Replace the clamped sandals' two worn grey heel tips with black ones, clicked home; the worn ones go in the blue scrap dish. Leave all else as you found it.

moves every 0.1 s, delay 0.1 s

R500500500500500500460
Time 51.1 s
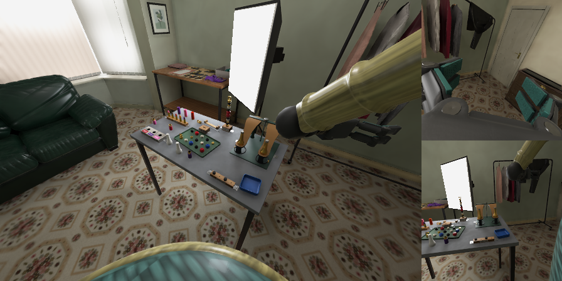C539 R612555335599507513513498401112e573464246

R497501502499498501460
R493503506497496503460
R487506510495493505460
R482509514493489508462
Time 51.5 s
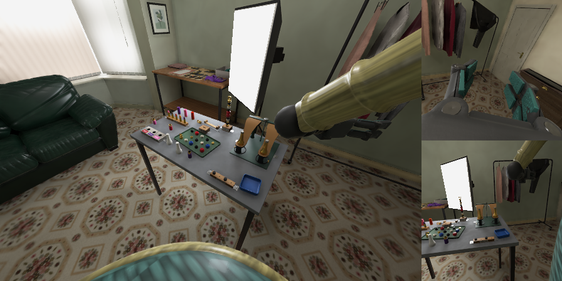C539 R609557338598512519519494402056e575464245

R480511517491487509500
R479513518491487510500
R479514518491486510500
R480515518490486510500
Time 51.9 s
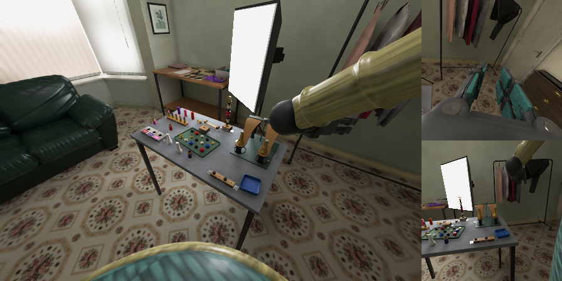C539 R600562345589529534539486409030e582465242

R481515517490486510500
R481516517491486510500
R482517517491486510500
R483518517490486510500
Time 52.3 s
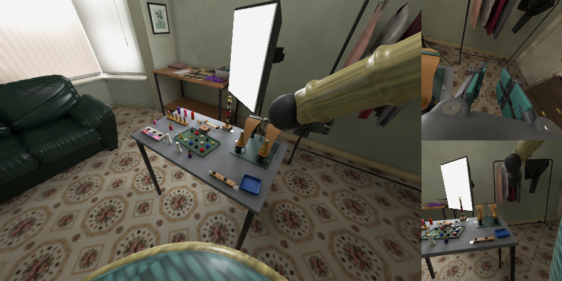C539 R591569353576547545559480422031e591468242

R484520516490486510500
R485521516491486511500
R485521516491486511500
R486521515491486510500
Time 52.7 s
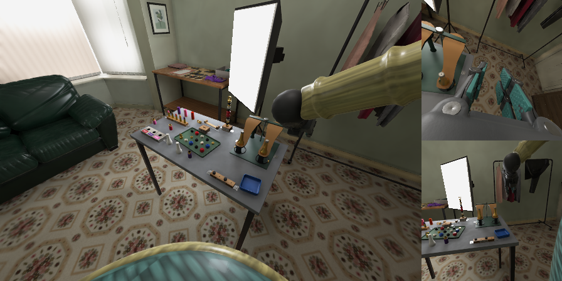C539 R584578359557564551576480438030e602474244

R485521516491486510500
R485521516491486510500
R486520517491486510500
R486520517490486510500
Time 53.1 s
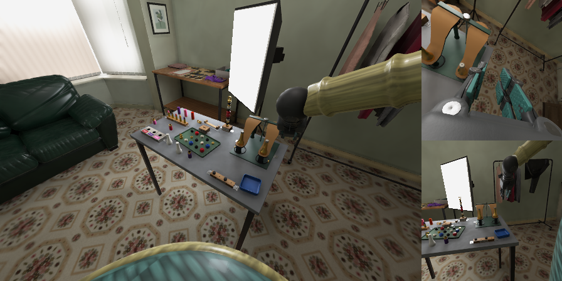C539 R578587366537578551590485458030e613483248

R486520518490486510500
R485520518491486511500
R486518517492488510500
R489514514493490508500
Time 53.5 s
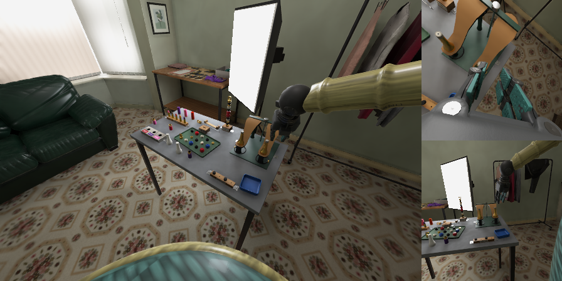C539 R571595374515589544597495478030e623496256

R491511510495492506500
R494507507497495504500
R497504504498497502500
R497502502499498501500
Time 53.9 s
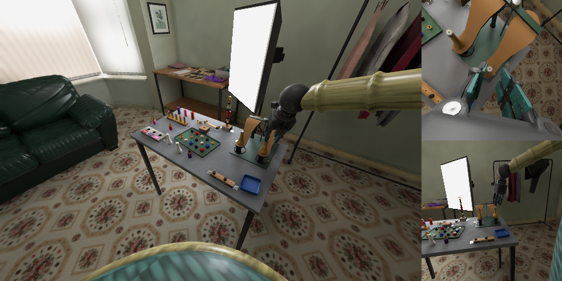C539 R568599377505592539599500487030e627504260

hold
hold
R500501500
R499508501
R498514501
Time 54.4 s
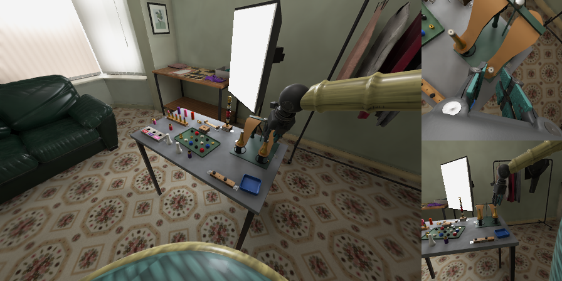C539 R568600378505592539599500487030e627505261

R499517500
R499516500
R500513500
R500509500
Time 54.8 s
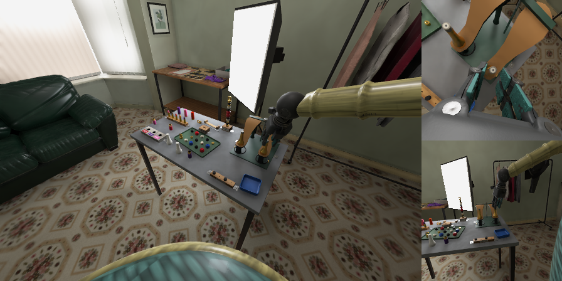C539 R568607378505592539599500488030e627507263

R500505500
R499503500
hold
hold
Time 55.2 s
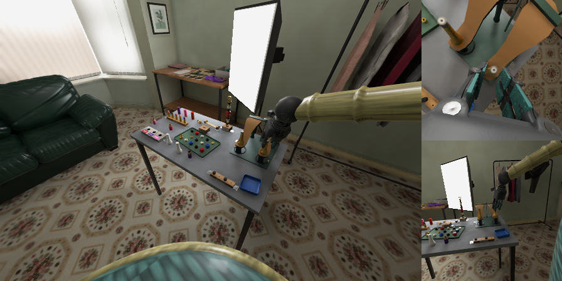C539 R568609378505592539599500487030e627508264

hold
R500500500500500500470
hold
hold
hold
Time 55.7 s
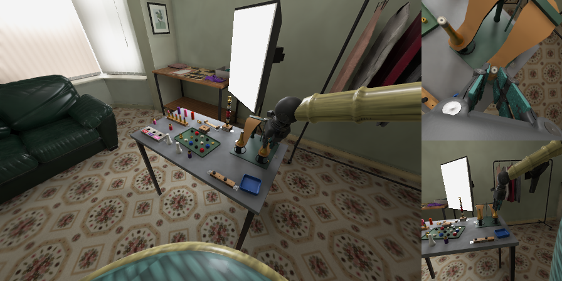C539 R568609378505592539599500487015e627508264

hold
hold
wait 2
R500491499
R499482499
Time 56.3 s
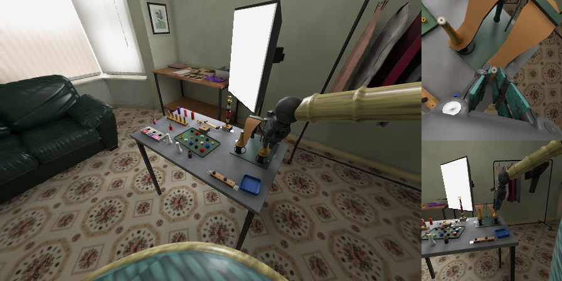C539 R568608377505592538599500488014e627507263

R498475496
R495478492500500500500
R490490485499500500500
R485499477498500500500
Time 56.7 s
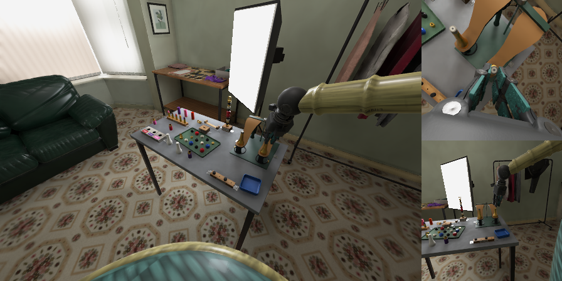C539 R564600373505592538599500487014e626503259

R480508469497501500500
R476517464496501501500
R476525465495501501500
R479529468495501501500
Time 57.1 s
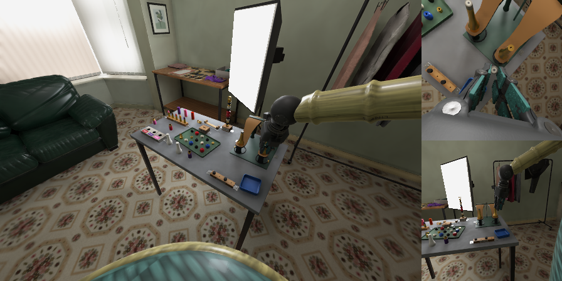C539 R556607359505594534599500486014e624500258

R481534471495502501500
R484538475495502501500
R487540480496501501500
R489540484496501501500
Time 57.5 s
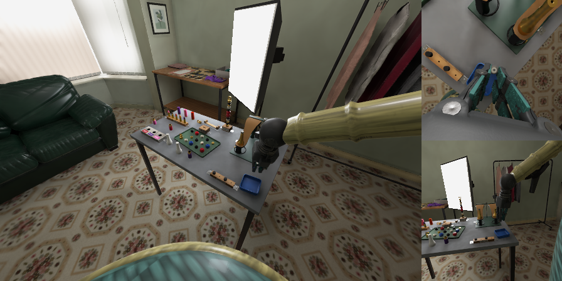C539 R549623348504596528599500484014e621502264

R492535488
R495526493498501500500
R498513497498500500500
R499504499
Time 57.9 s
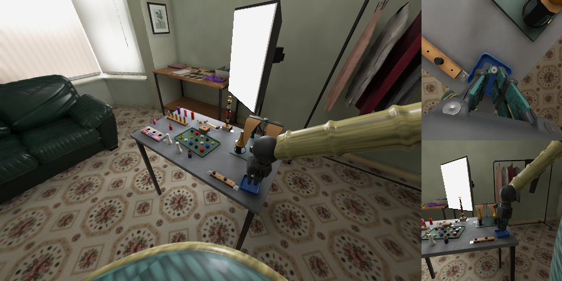C539 R547634345504597524599500483014e619506270

R499500500500500500500
hold
hold
R500505500
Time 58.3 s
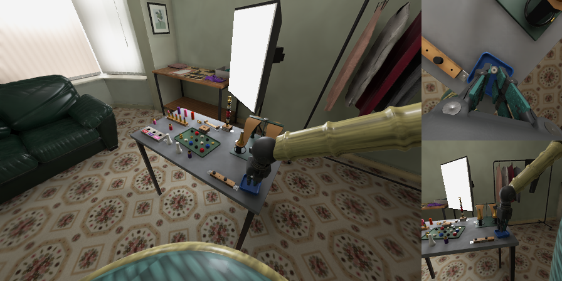C539 R547634345504597524598500483014e619506270

R500511500
R499514501
R499512501
R500507500
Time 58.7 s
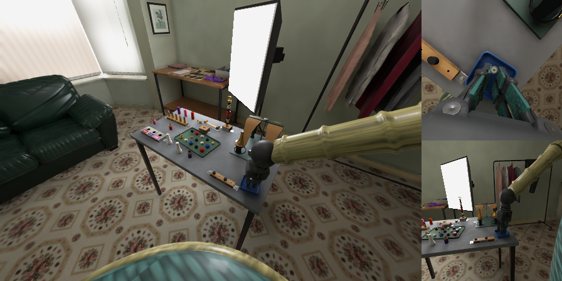C539 R546640345504597524598500483014e618509273

hold
hold
hold
R500500500500500500510
hold
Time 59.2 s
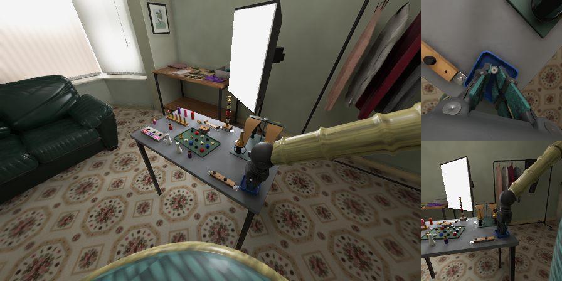C539 R546640345504597524598500483014e618509273

hold
hold
hold
hold
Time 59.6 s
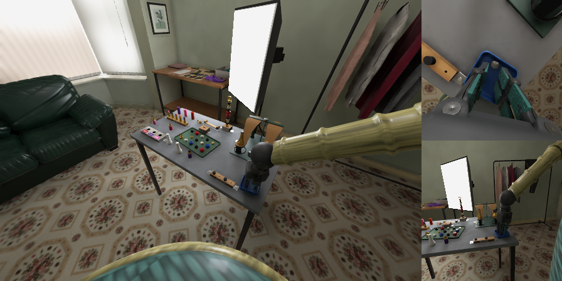C539 R546640345504597524598500483025e618509273

hold
R499492500500500500506
R498484500
R496481500499498500500
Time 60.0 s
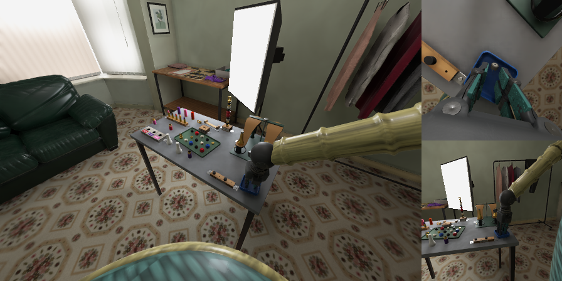C539 R546638345504597524598500483029e618507272

R492482500498496500500
R485485501496494500500
R479488502494491500500
R472492503493488500500
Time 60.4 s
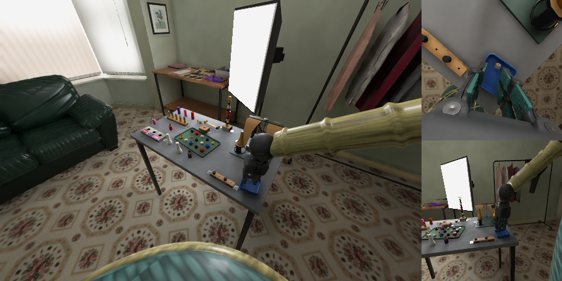C539 R541631345503598520599499490031e617507272

R468496503492486500500
R466500502491485499500
R467502503491486499500
R471506503493488500500
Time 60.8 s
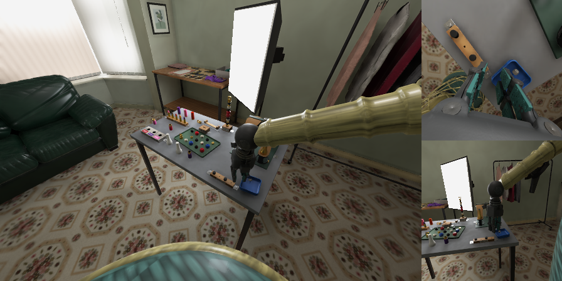C539 R527629346501600508599498511031e611513282

R478511502495490500500
R486515501496494500500
R492517501498497500500
R496514501
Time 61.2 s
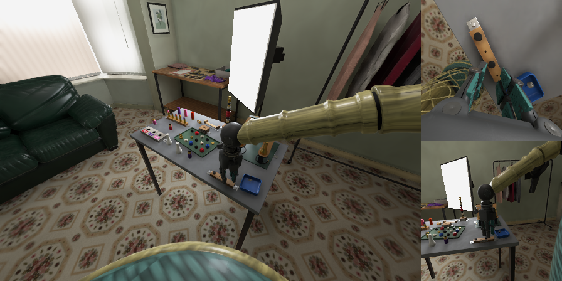C539 R519634347501600500597499524031e607519289

R499511500
R500507500
R500505500
hold
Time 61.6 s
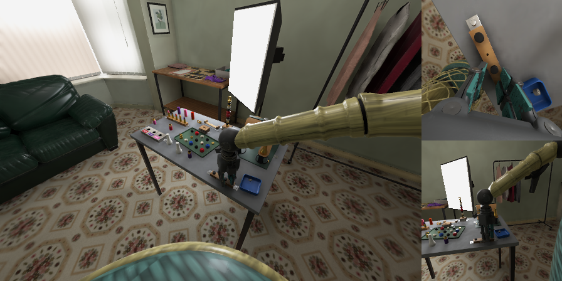C539 R518639347500600500597500524031e606521291

hold
hold
R501500500500500500470
hold
hold
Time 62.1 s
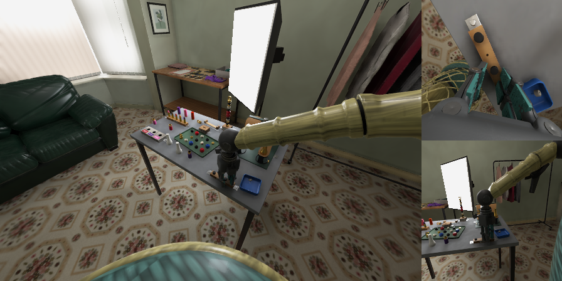C539 R519639347500600500597500524024e606521291

hold
hold
hold
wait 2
R500490500
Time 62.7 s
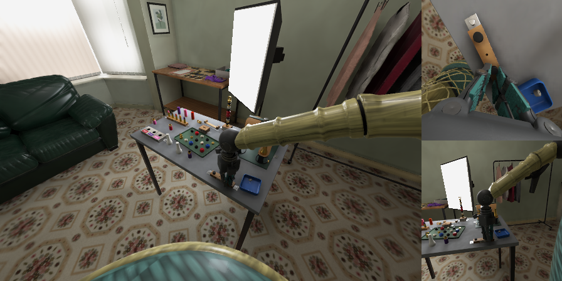C539 R519639347500600500597500524014e606521291

R501479500
R503469501
R506464503
R513461507
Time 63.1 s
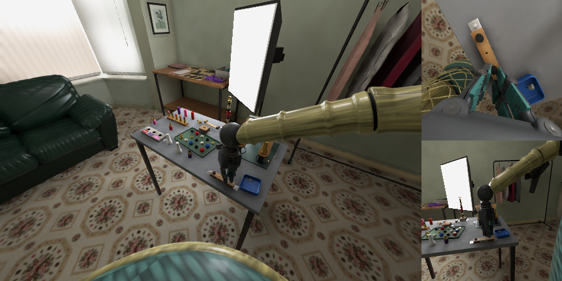C539 R520629348500600501597500524014e609516286

R519459511
R526461514
R532463518
R536466521
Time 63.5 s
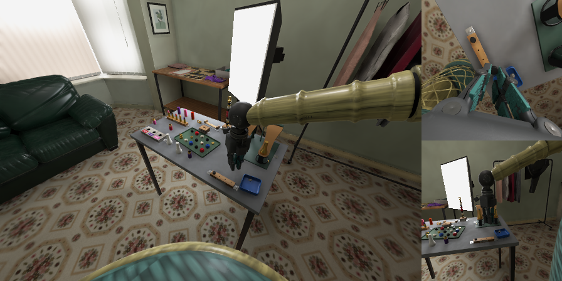C539 R529612353500600500597500524014e616512278

R539470522500500500500
R542476523
R544481525
R544487525
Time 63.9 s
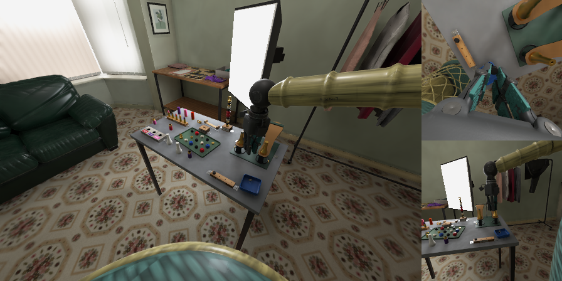C539 R547600363499600500597501524014e622513273

R542494524
R536499520
R529502517
R520503512
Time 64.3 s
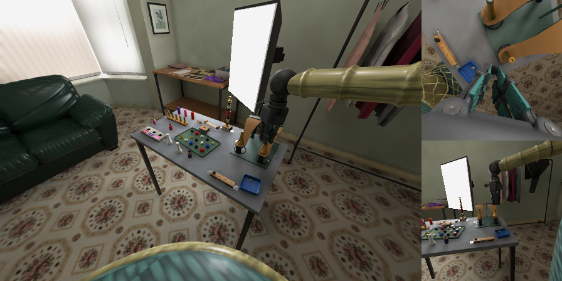C539 R564597373499600500597501524014e626517272

R512503507
R507502504
R504501502
R502500501
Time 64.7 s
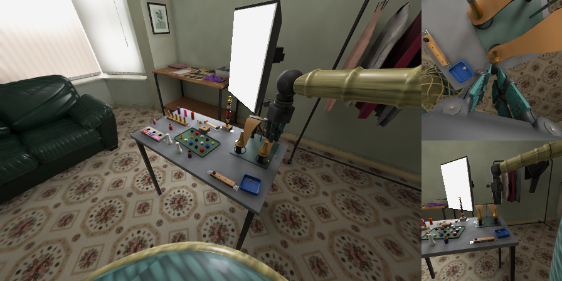C539 R569598376500600500597500524014e627519272

hold
hold
hold
R499504503
R499509506
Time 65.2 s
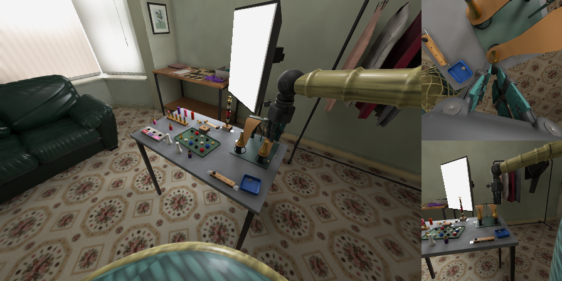C539 R569598376500600500597500524014e627519273

R499511507
R499509506
R499507503
R500507501
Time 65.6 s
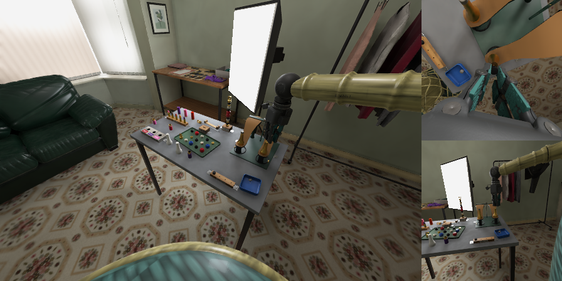C539 R569603379500600500597500524014e626521275

R500510500
R500511500
R500508500
hold
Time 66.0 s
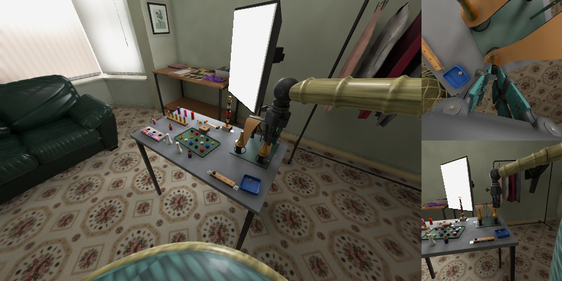C539 R569606379500600501597500524014e627523276

hold
R499508500
R499512500
R499515500
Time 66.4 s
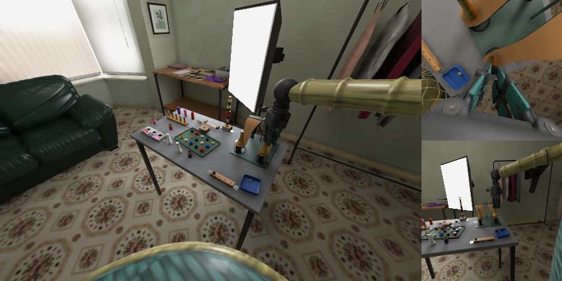C539 R569607379500600501597500524014e627523276

R499517500
R499514500
hold
hold
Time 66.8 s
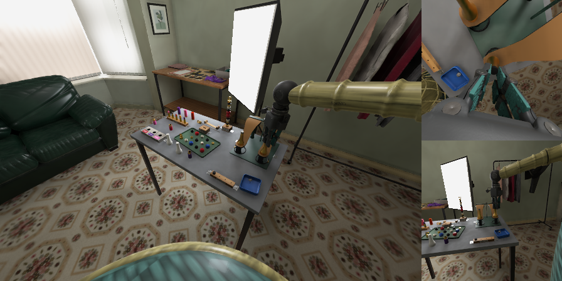C539 R569608380500600502597500524014e627524277

R499506500
R499500500
R499498500
hold
hold
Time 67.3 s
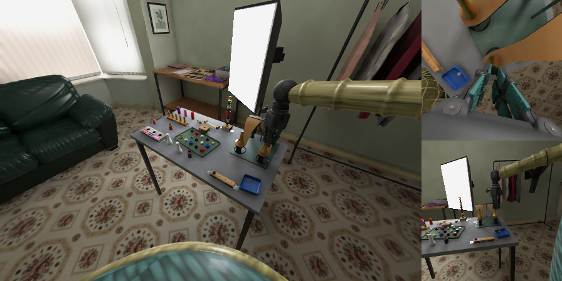C539 R569607379500600500597500524014e626523276

R499498500500500500516
hold
hold
hold
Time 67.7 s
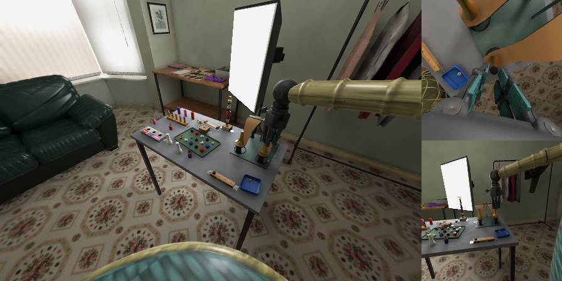C539 R569607379500600500597500524030e626523276

hold
hold
R500492500
R499484500
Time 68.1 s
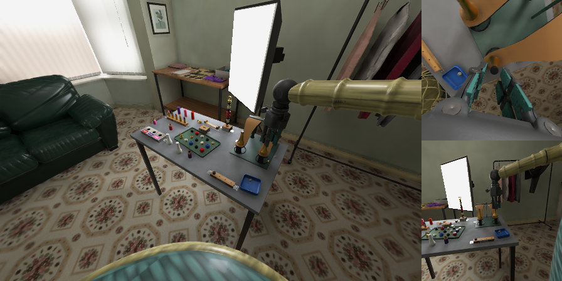C539 R569606379500600500597500524031e626523276

R496481502502501500500
R491482505503502501500
R485485509506503501500
R479489513509505501500
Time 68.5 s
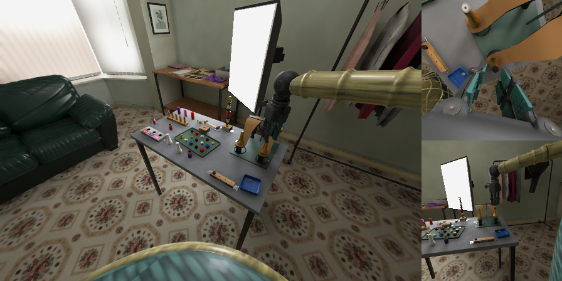C539 R565598381499600505598500521031e624519275

R472493517512507501500
R467498520514508502500
R466503521514508502500
R468506520514507502500
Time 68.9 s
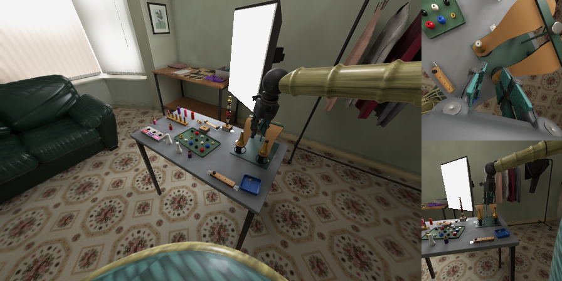C539 R550597391499596527600499509031e618515278

R472511517512506502500
R479514513510505502500
R487518509507503501500
R493519505e492500506
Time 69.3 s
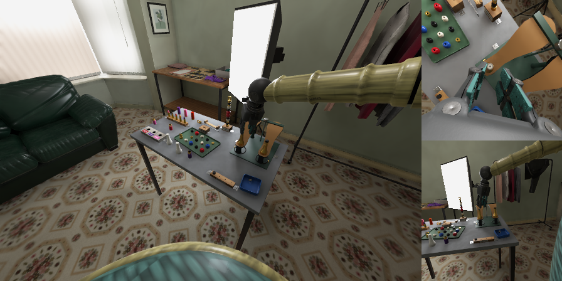C539 R543603395499593538600500502031e613514282

R496516502501501500500e495501505
R499512500
R500508500
R500505500
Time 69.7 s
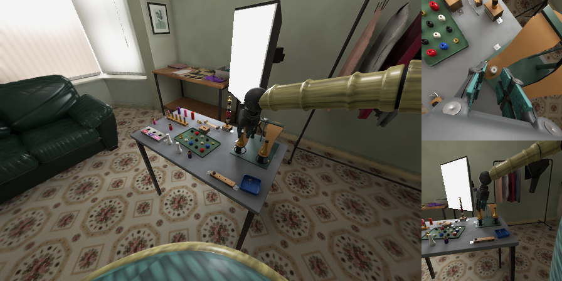C539 R542609396500592539600500501031e611515284

hold
hold
hold
R500500500500500500470
hold
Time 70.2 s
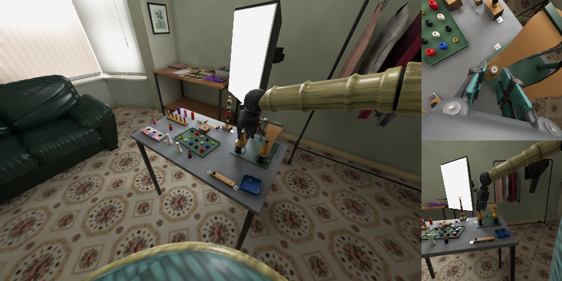C539 R542609396499592539600500501029e611515284

hold
hold
hold
hold
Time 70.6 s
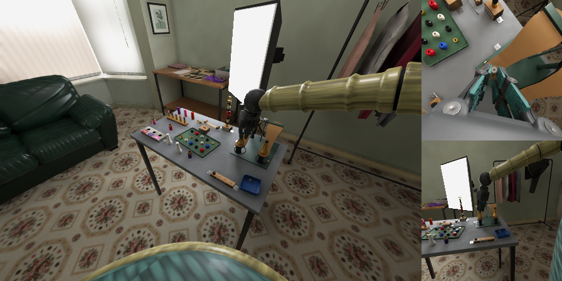C539 R542609396499592539600500501014e611515284

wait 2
R500492499
R500483499
R500476496501500500500
R501478490
R503488482500502500500
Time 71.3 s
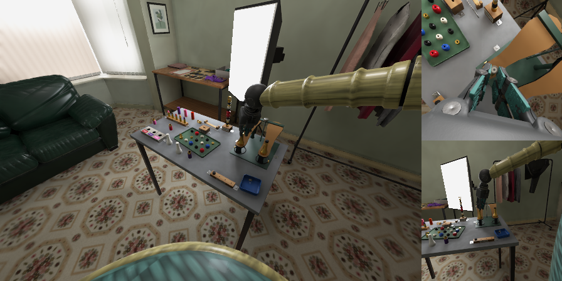C539 R542602395499592539600500501014e612511280

R503496472499504500500
R503503460498506501500
R504509452497508501500
R505516450497510501500
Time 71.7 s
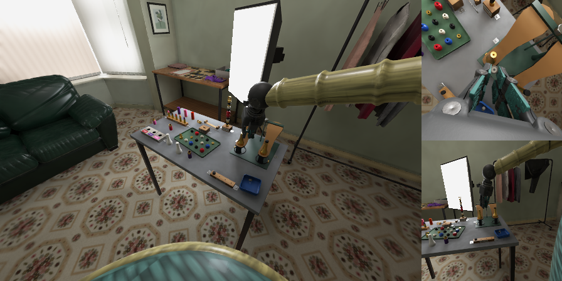C539 R543602381501592538600501494014e616504271

R504520451497511500500
R504524453496511500500
R503529456496511501500
R503533462497510501500
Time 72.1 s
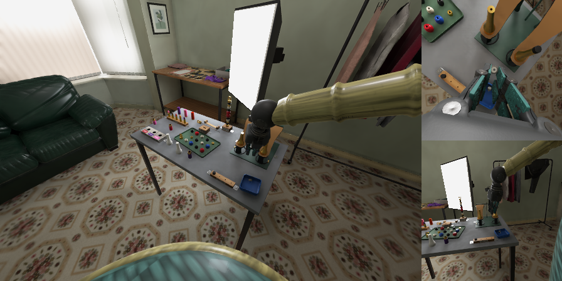C539 R545611360507594534598501478014e616498265

R503535468497510500500
R502537473497509500500
R501537478497509501500
R501531484498507501500
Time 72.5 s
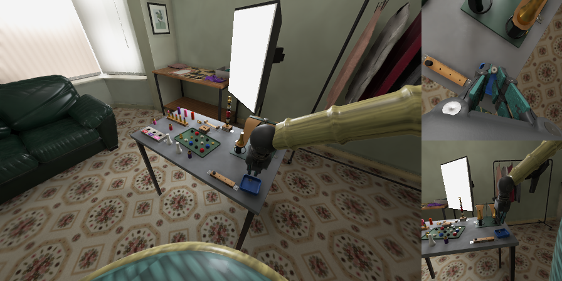C539 R547626346510595529593501464014e614499268

R501523489499505500500
R499512494499503500500
R499504498
hold
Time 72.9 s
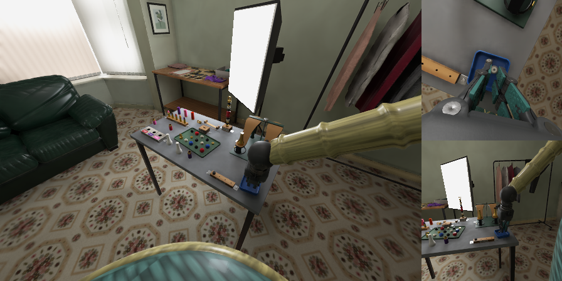C539 R547635342512596527591500458014e613501271

hold
R500505500
R500511500
R500514500
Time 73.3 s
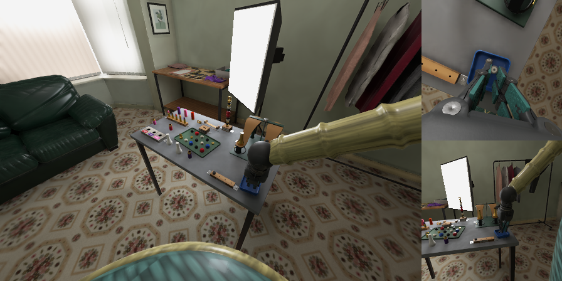C539 R547636342512596527591500458014e613502272

R500512500e495504506
R500507499
hold
R500500500
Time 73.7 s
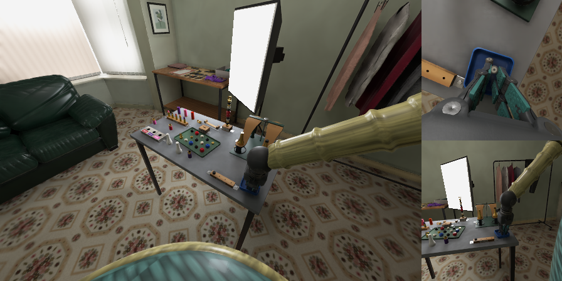C539 R547640342512596527591500458014e611503274

hold
R500500500500500500510
hold
hold
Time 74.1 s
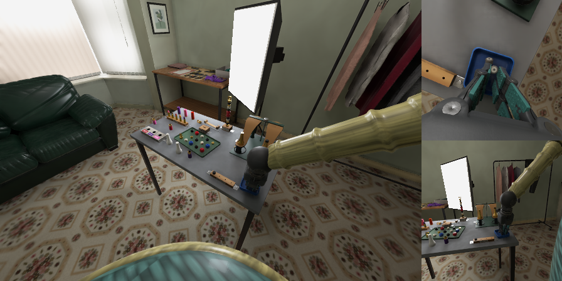C539 R547640342512596527591501458024e611503274

hold
hold
hold
hold
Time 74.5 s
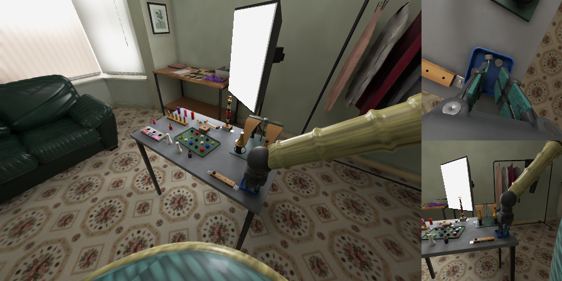C539 R547640342512596527591501458024e611503274

hold
R499492500500500500506
R498484501
R493481502499498500500
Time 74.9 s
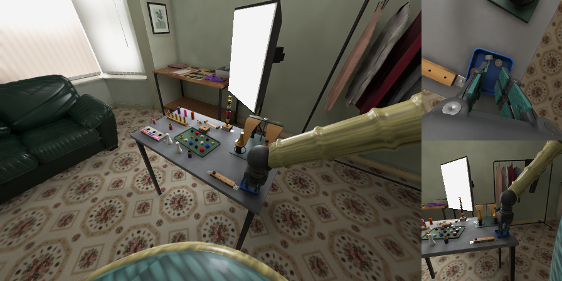C539 R547637342512596527591501458030e612501272

R486483504498495500500
R479486507496492500500
R473490509495488500500
R469493511493485500500
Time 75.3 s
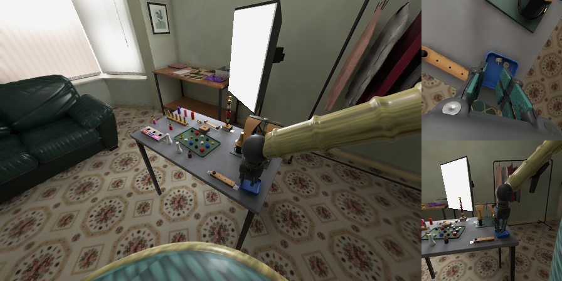C539 R538630345509597523595498469030e609501274

R467495512492483501500
R467498512492482501500
R467499512493482501500
R467500512493483501500
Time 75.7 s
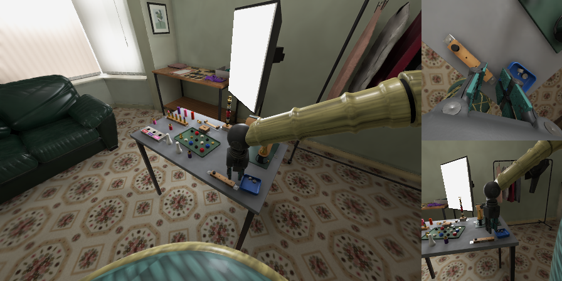C539 R524629350503599513600497496030e606510283

R467502512493483501500
R468506512493484501500
R470509511494486501500
R476513508496491501500
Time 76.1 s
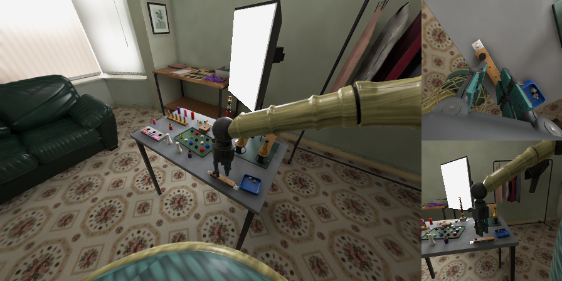C539 R510631355500600502598499520030e600520294

R484516505498495500500
R493515503
R498513501
R500509500
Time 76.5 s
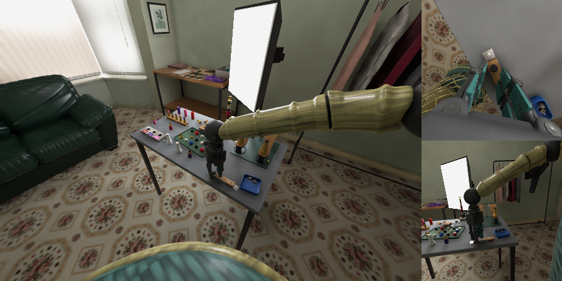C539 R505638356500600500597500524030e596526298

R500505500
R500502500
hold
hold
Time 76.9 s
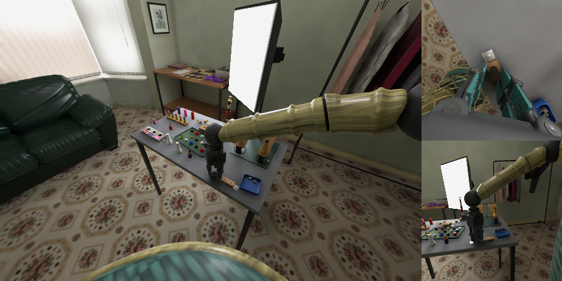C539 R505639356500600500597500524030e596526299

R500500500500500500470
hold
hold
hold
hold
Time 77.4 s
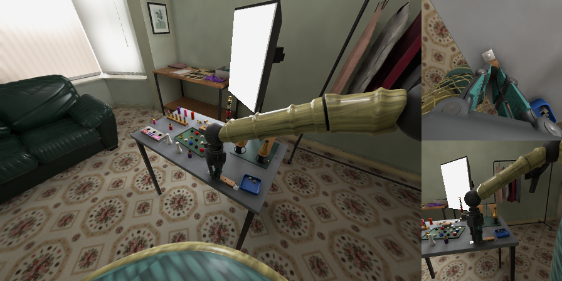C539 R505639356500600500597500524015e596526299

hold
R500491499
R500480500
R502470502
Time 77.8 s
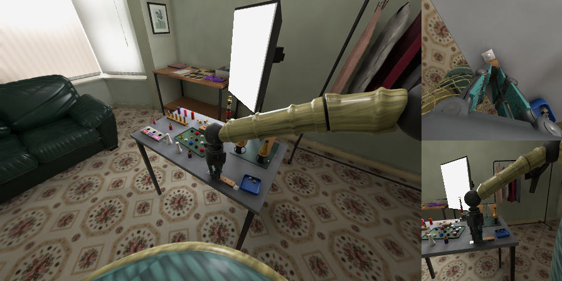C539 R505636356500600500597500524014e597524297

R504464504
R509459509
R514457514
R519459520
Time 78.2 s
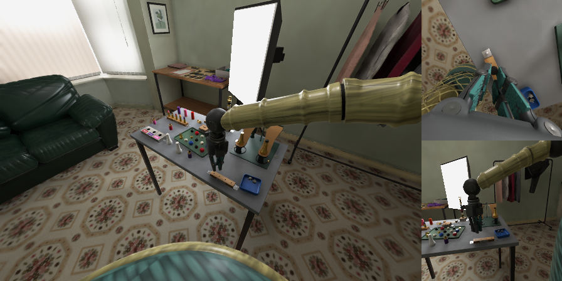C539 R508620359500600501597500524014e600518293

R524462524
R527465527
R529469529
R531476531
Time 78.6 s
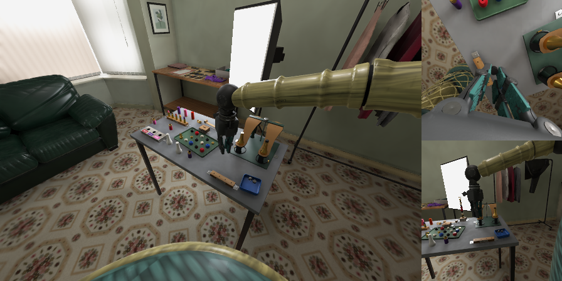C539 R519604370500600500597500524014e604517289

R532482533
R532489533
R531495532
R527500528
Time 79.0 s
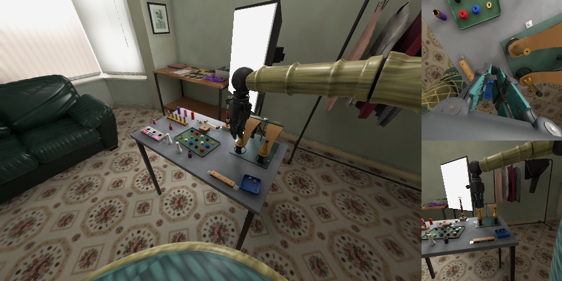C539 R533597385500600500597500524014e605520291

R522502522
R515503515
R509503509
R505502506
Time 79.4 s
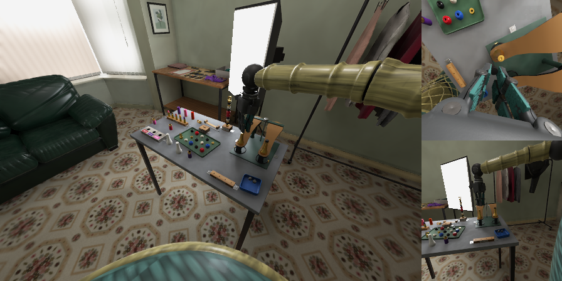C539 R541598393500600500597500524014e606524292

R502501504
R501500502
hold
hold
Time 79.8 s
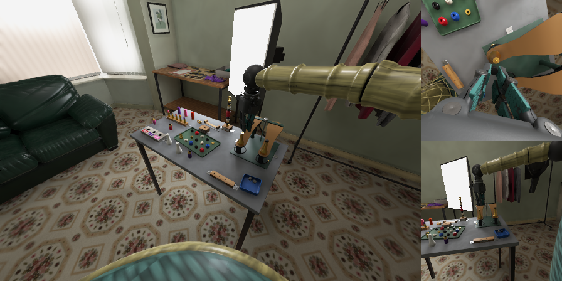C539 R543598395500600500597500524014e605524293

hold
R500504503
R499509506
R499511507
R500509505
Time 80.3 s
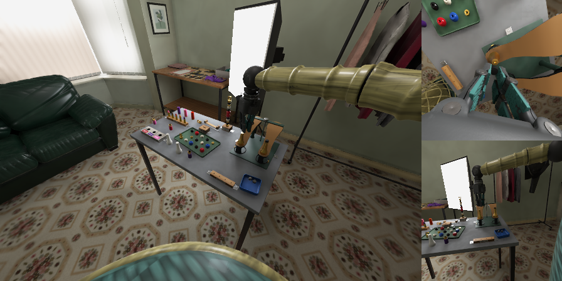C539 R542601396500600500597500524014e604526295

R500508503
R500508502
R500509501
R500510500
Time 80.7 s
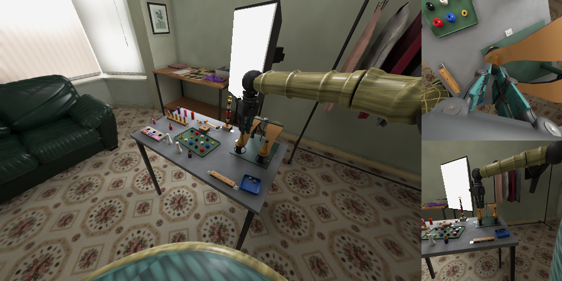C539 R542604398500600500597500524014e604529296

R500507499
hold
hold
R500508500
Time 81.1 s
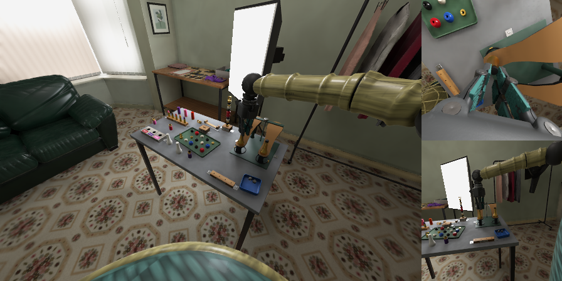C539 R542606398500600501597500524014e605529296

R500512500
R499515500
R499516500
hold
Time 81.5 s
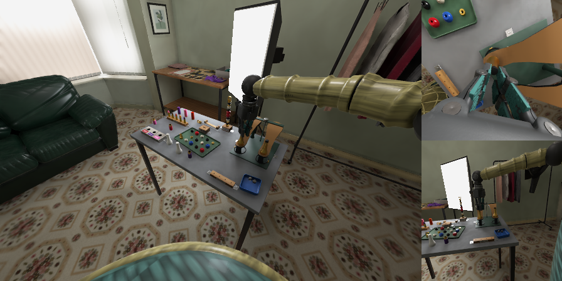C539 R542608398500600502597500524014e605530297

R500514500
hold
hold
R499506500
R499499500
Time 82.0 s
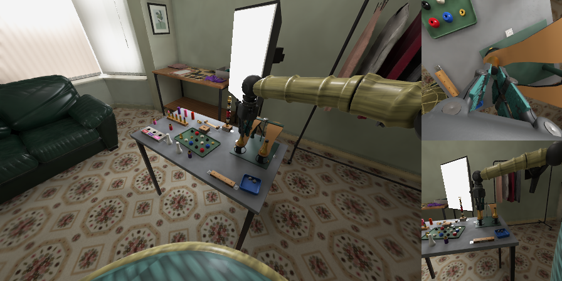C539 R542607398500600501597500524014e605530296

R500498500
R500498499
hold
hold
R499498499500500500516
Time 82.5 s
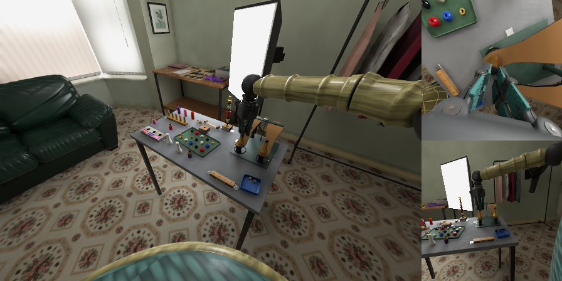C539 R542607398500600500597500524014e604530296

hold
hold
hold
hold
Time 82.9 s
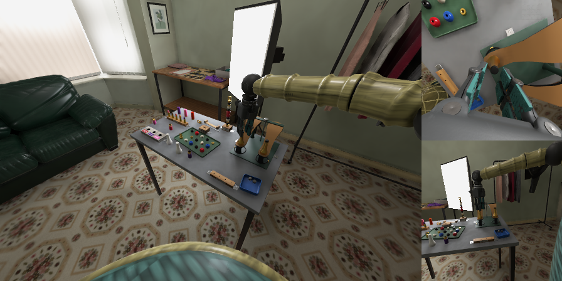C539 R542607398500600500597500524031e604529296

hold
R500500500
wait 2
R500491500500500500530
R500483499
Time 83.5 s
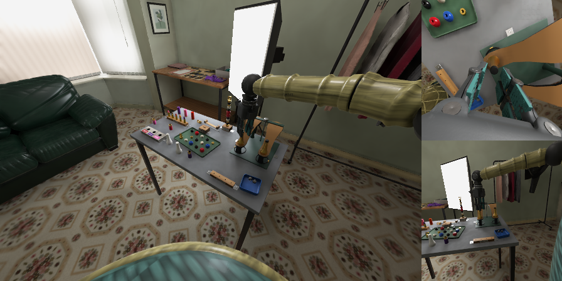C539 R542604398500600500597500524035e604529296

R500477496503501501500
R500476493506503501500
R500474487509505501500e514475478
R499473483511506502500e517471472
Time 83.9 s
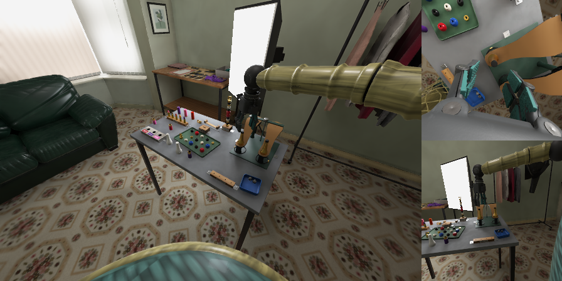C539 R542596395499600509598499520061e608521289

R499473478512506503500
R500475475512506503500
R500480478510505502500
R499486483507503501500
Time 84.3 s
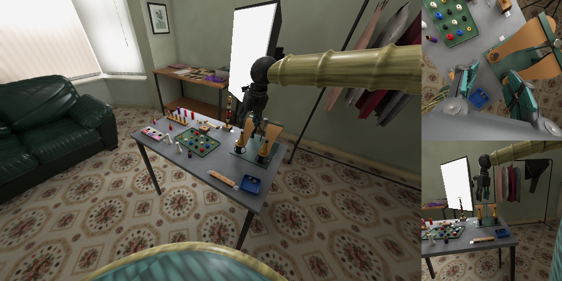C539 R542585385497596526599500511061e616509276

R499494491504502501500
hold
hold
hold
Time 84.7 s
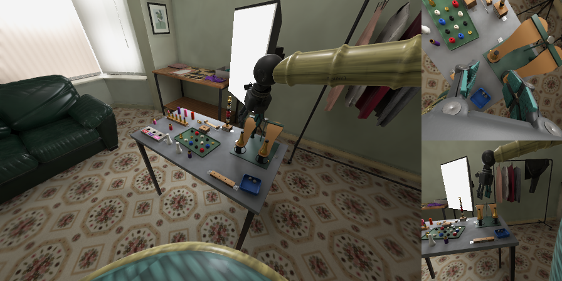C539 R542583383497595530600500509061e618507272

hold
hold
hold
hold
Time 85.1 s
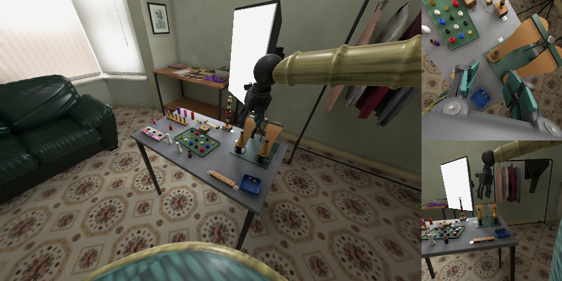C539 R542583383497595530600500509061e618507272

hold
hold
hold
hold
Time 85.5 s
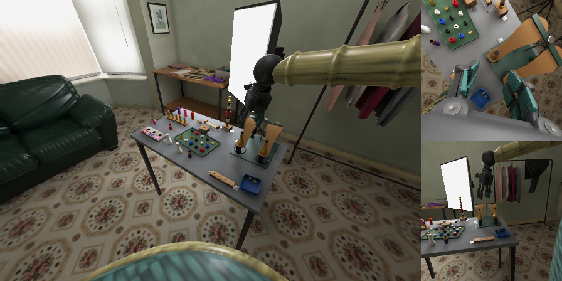C539 R542583383497595530600500509061e618507272

done
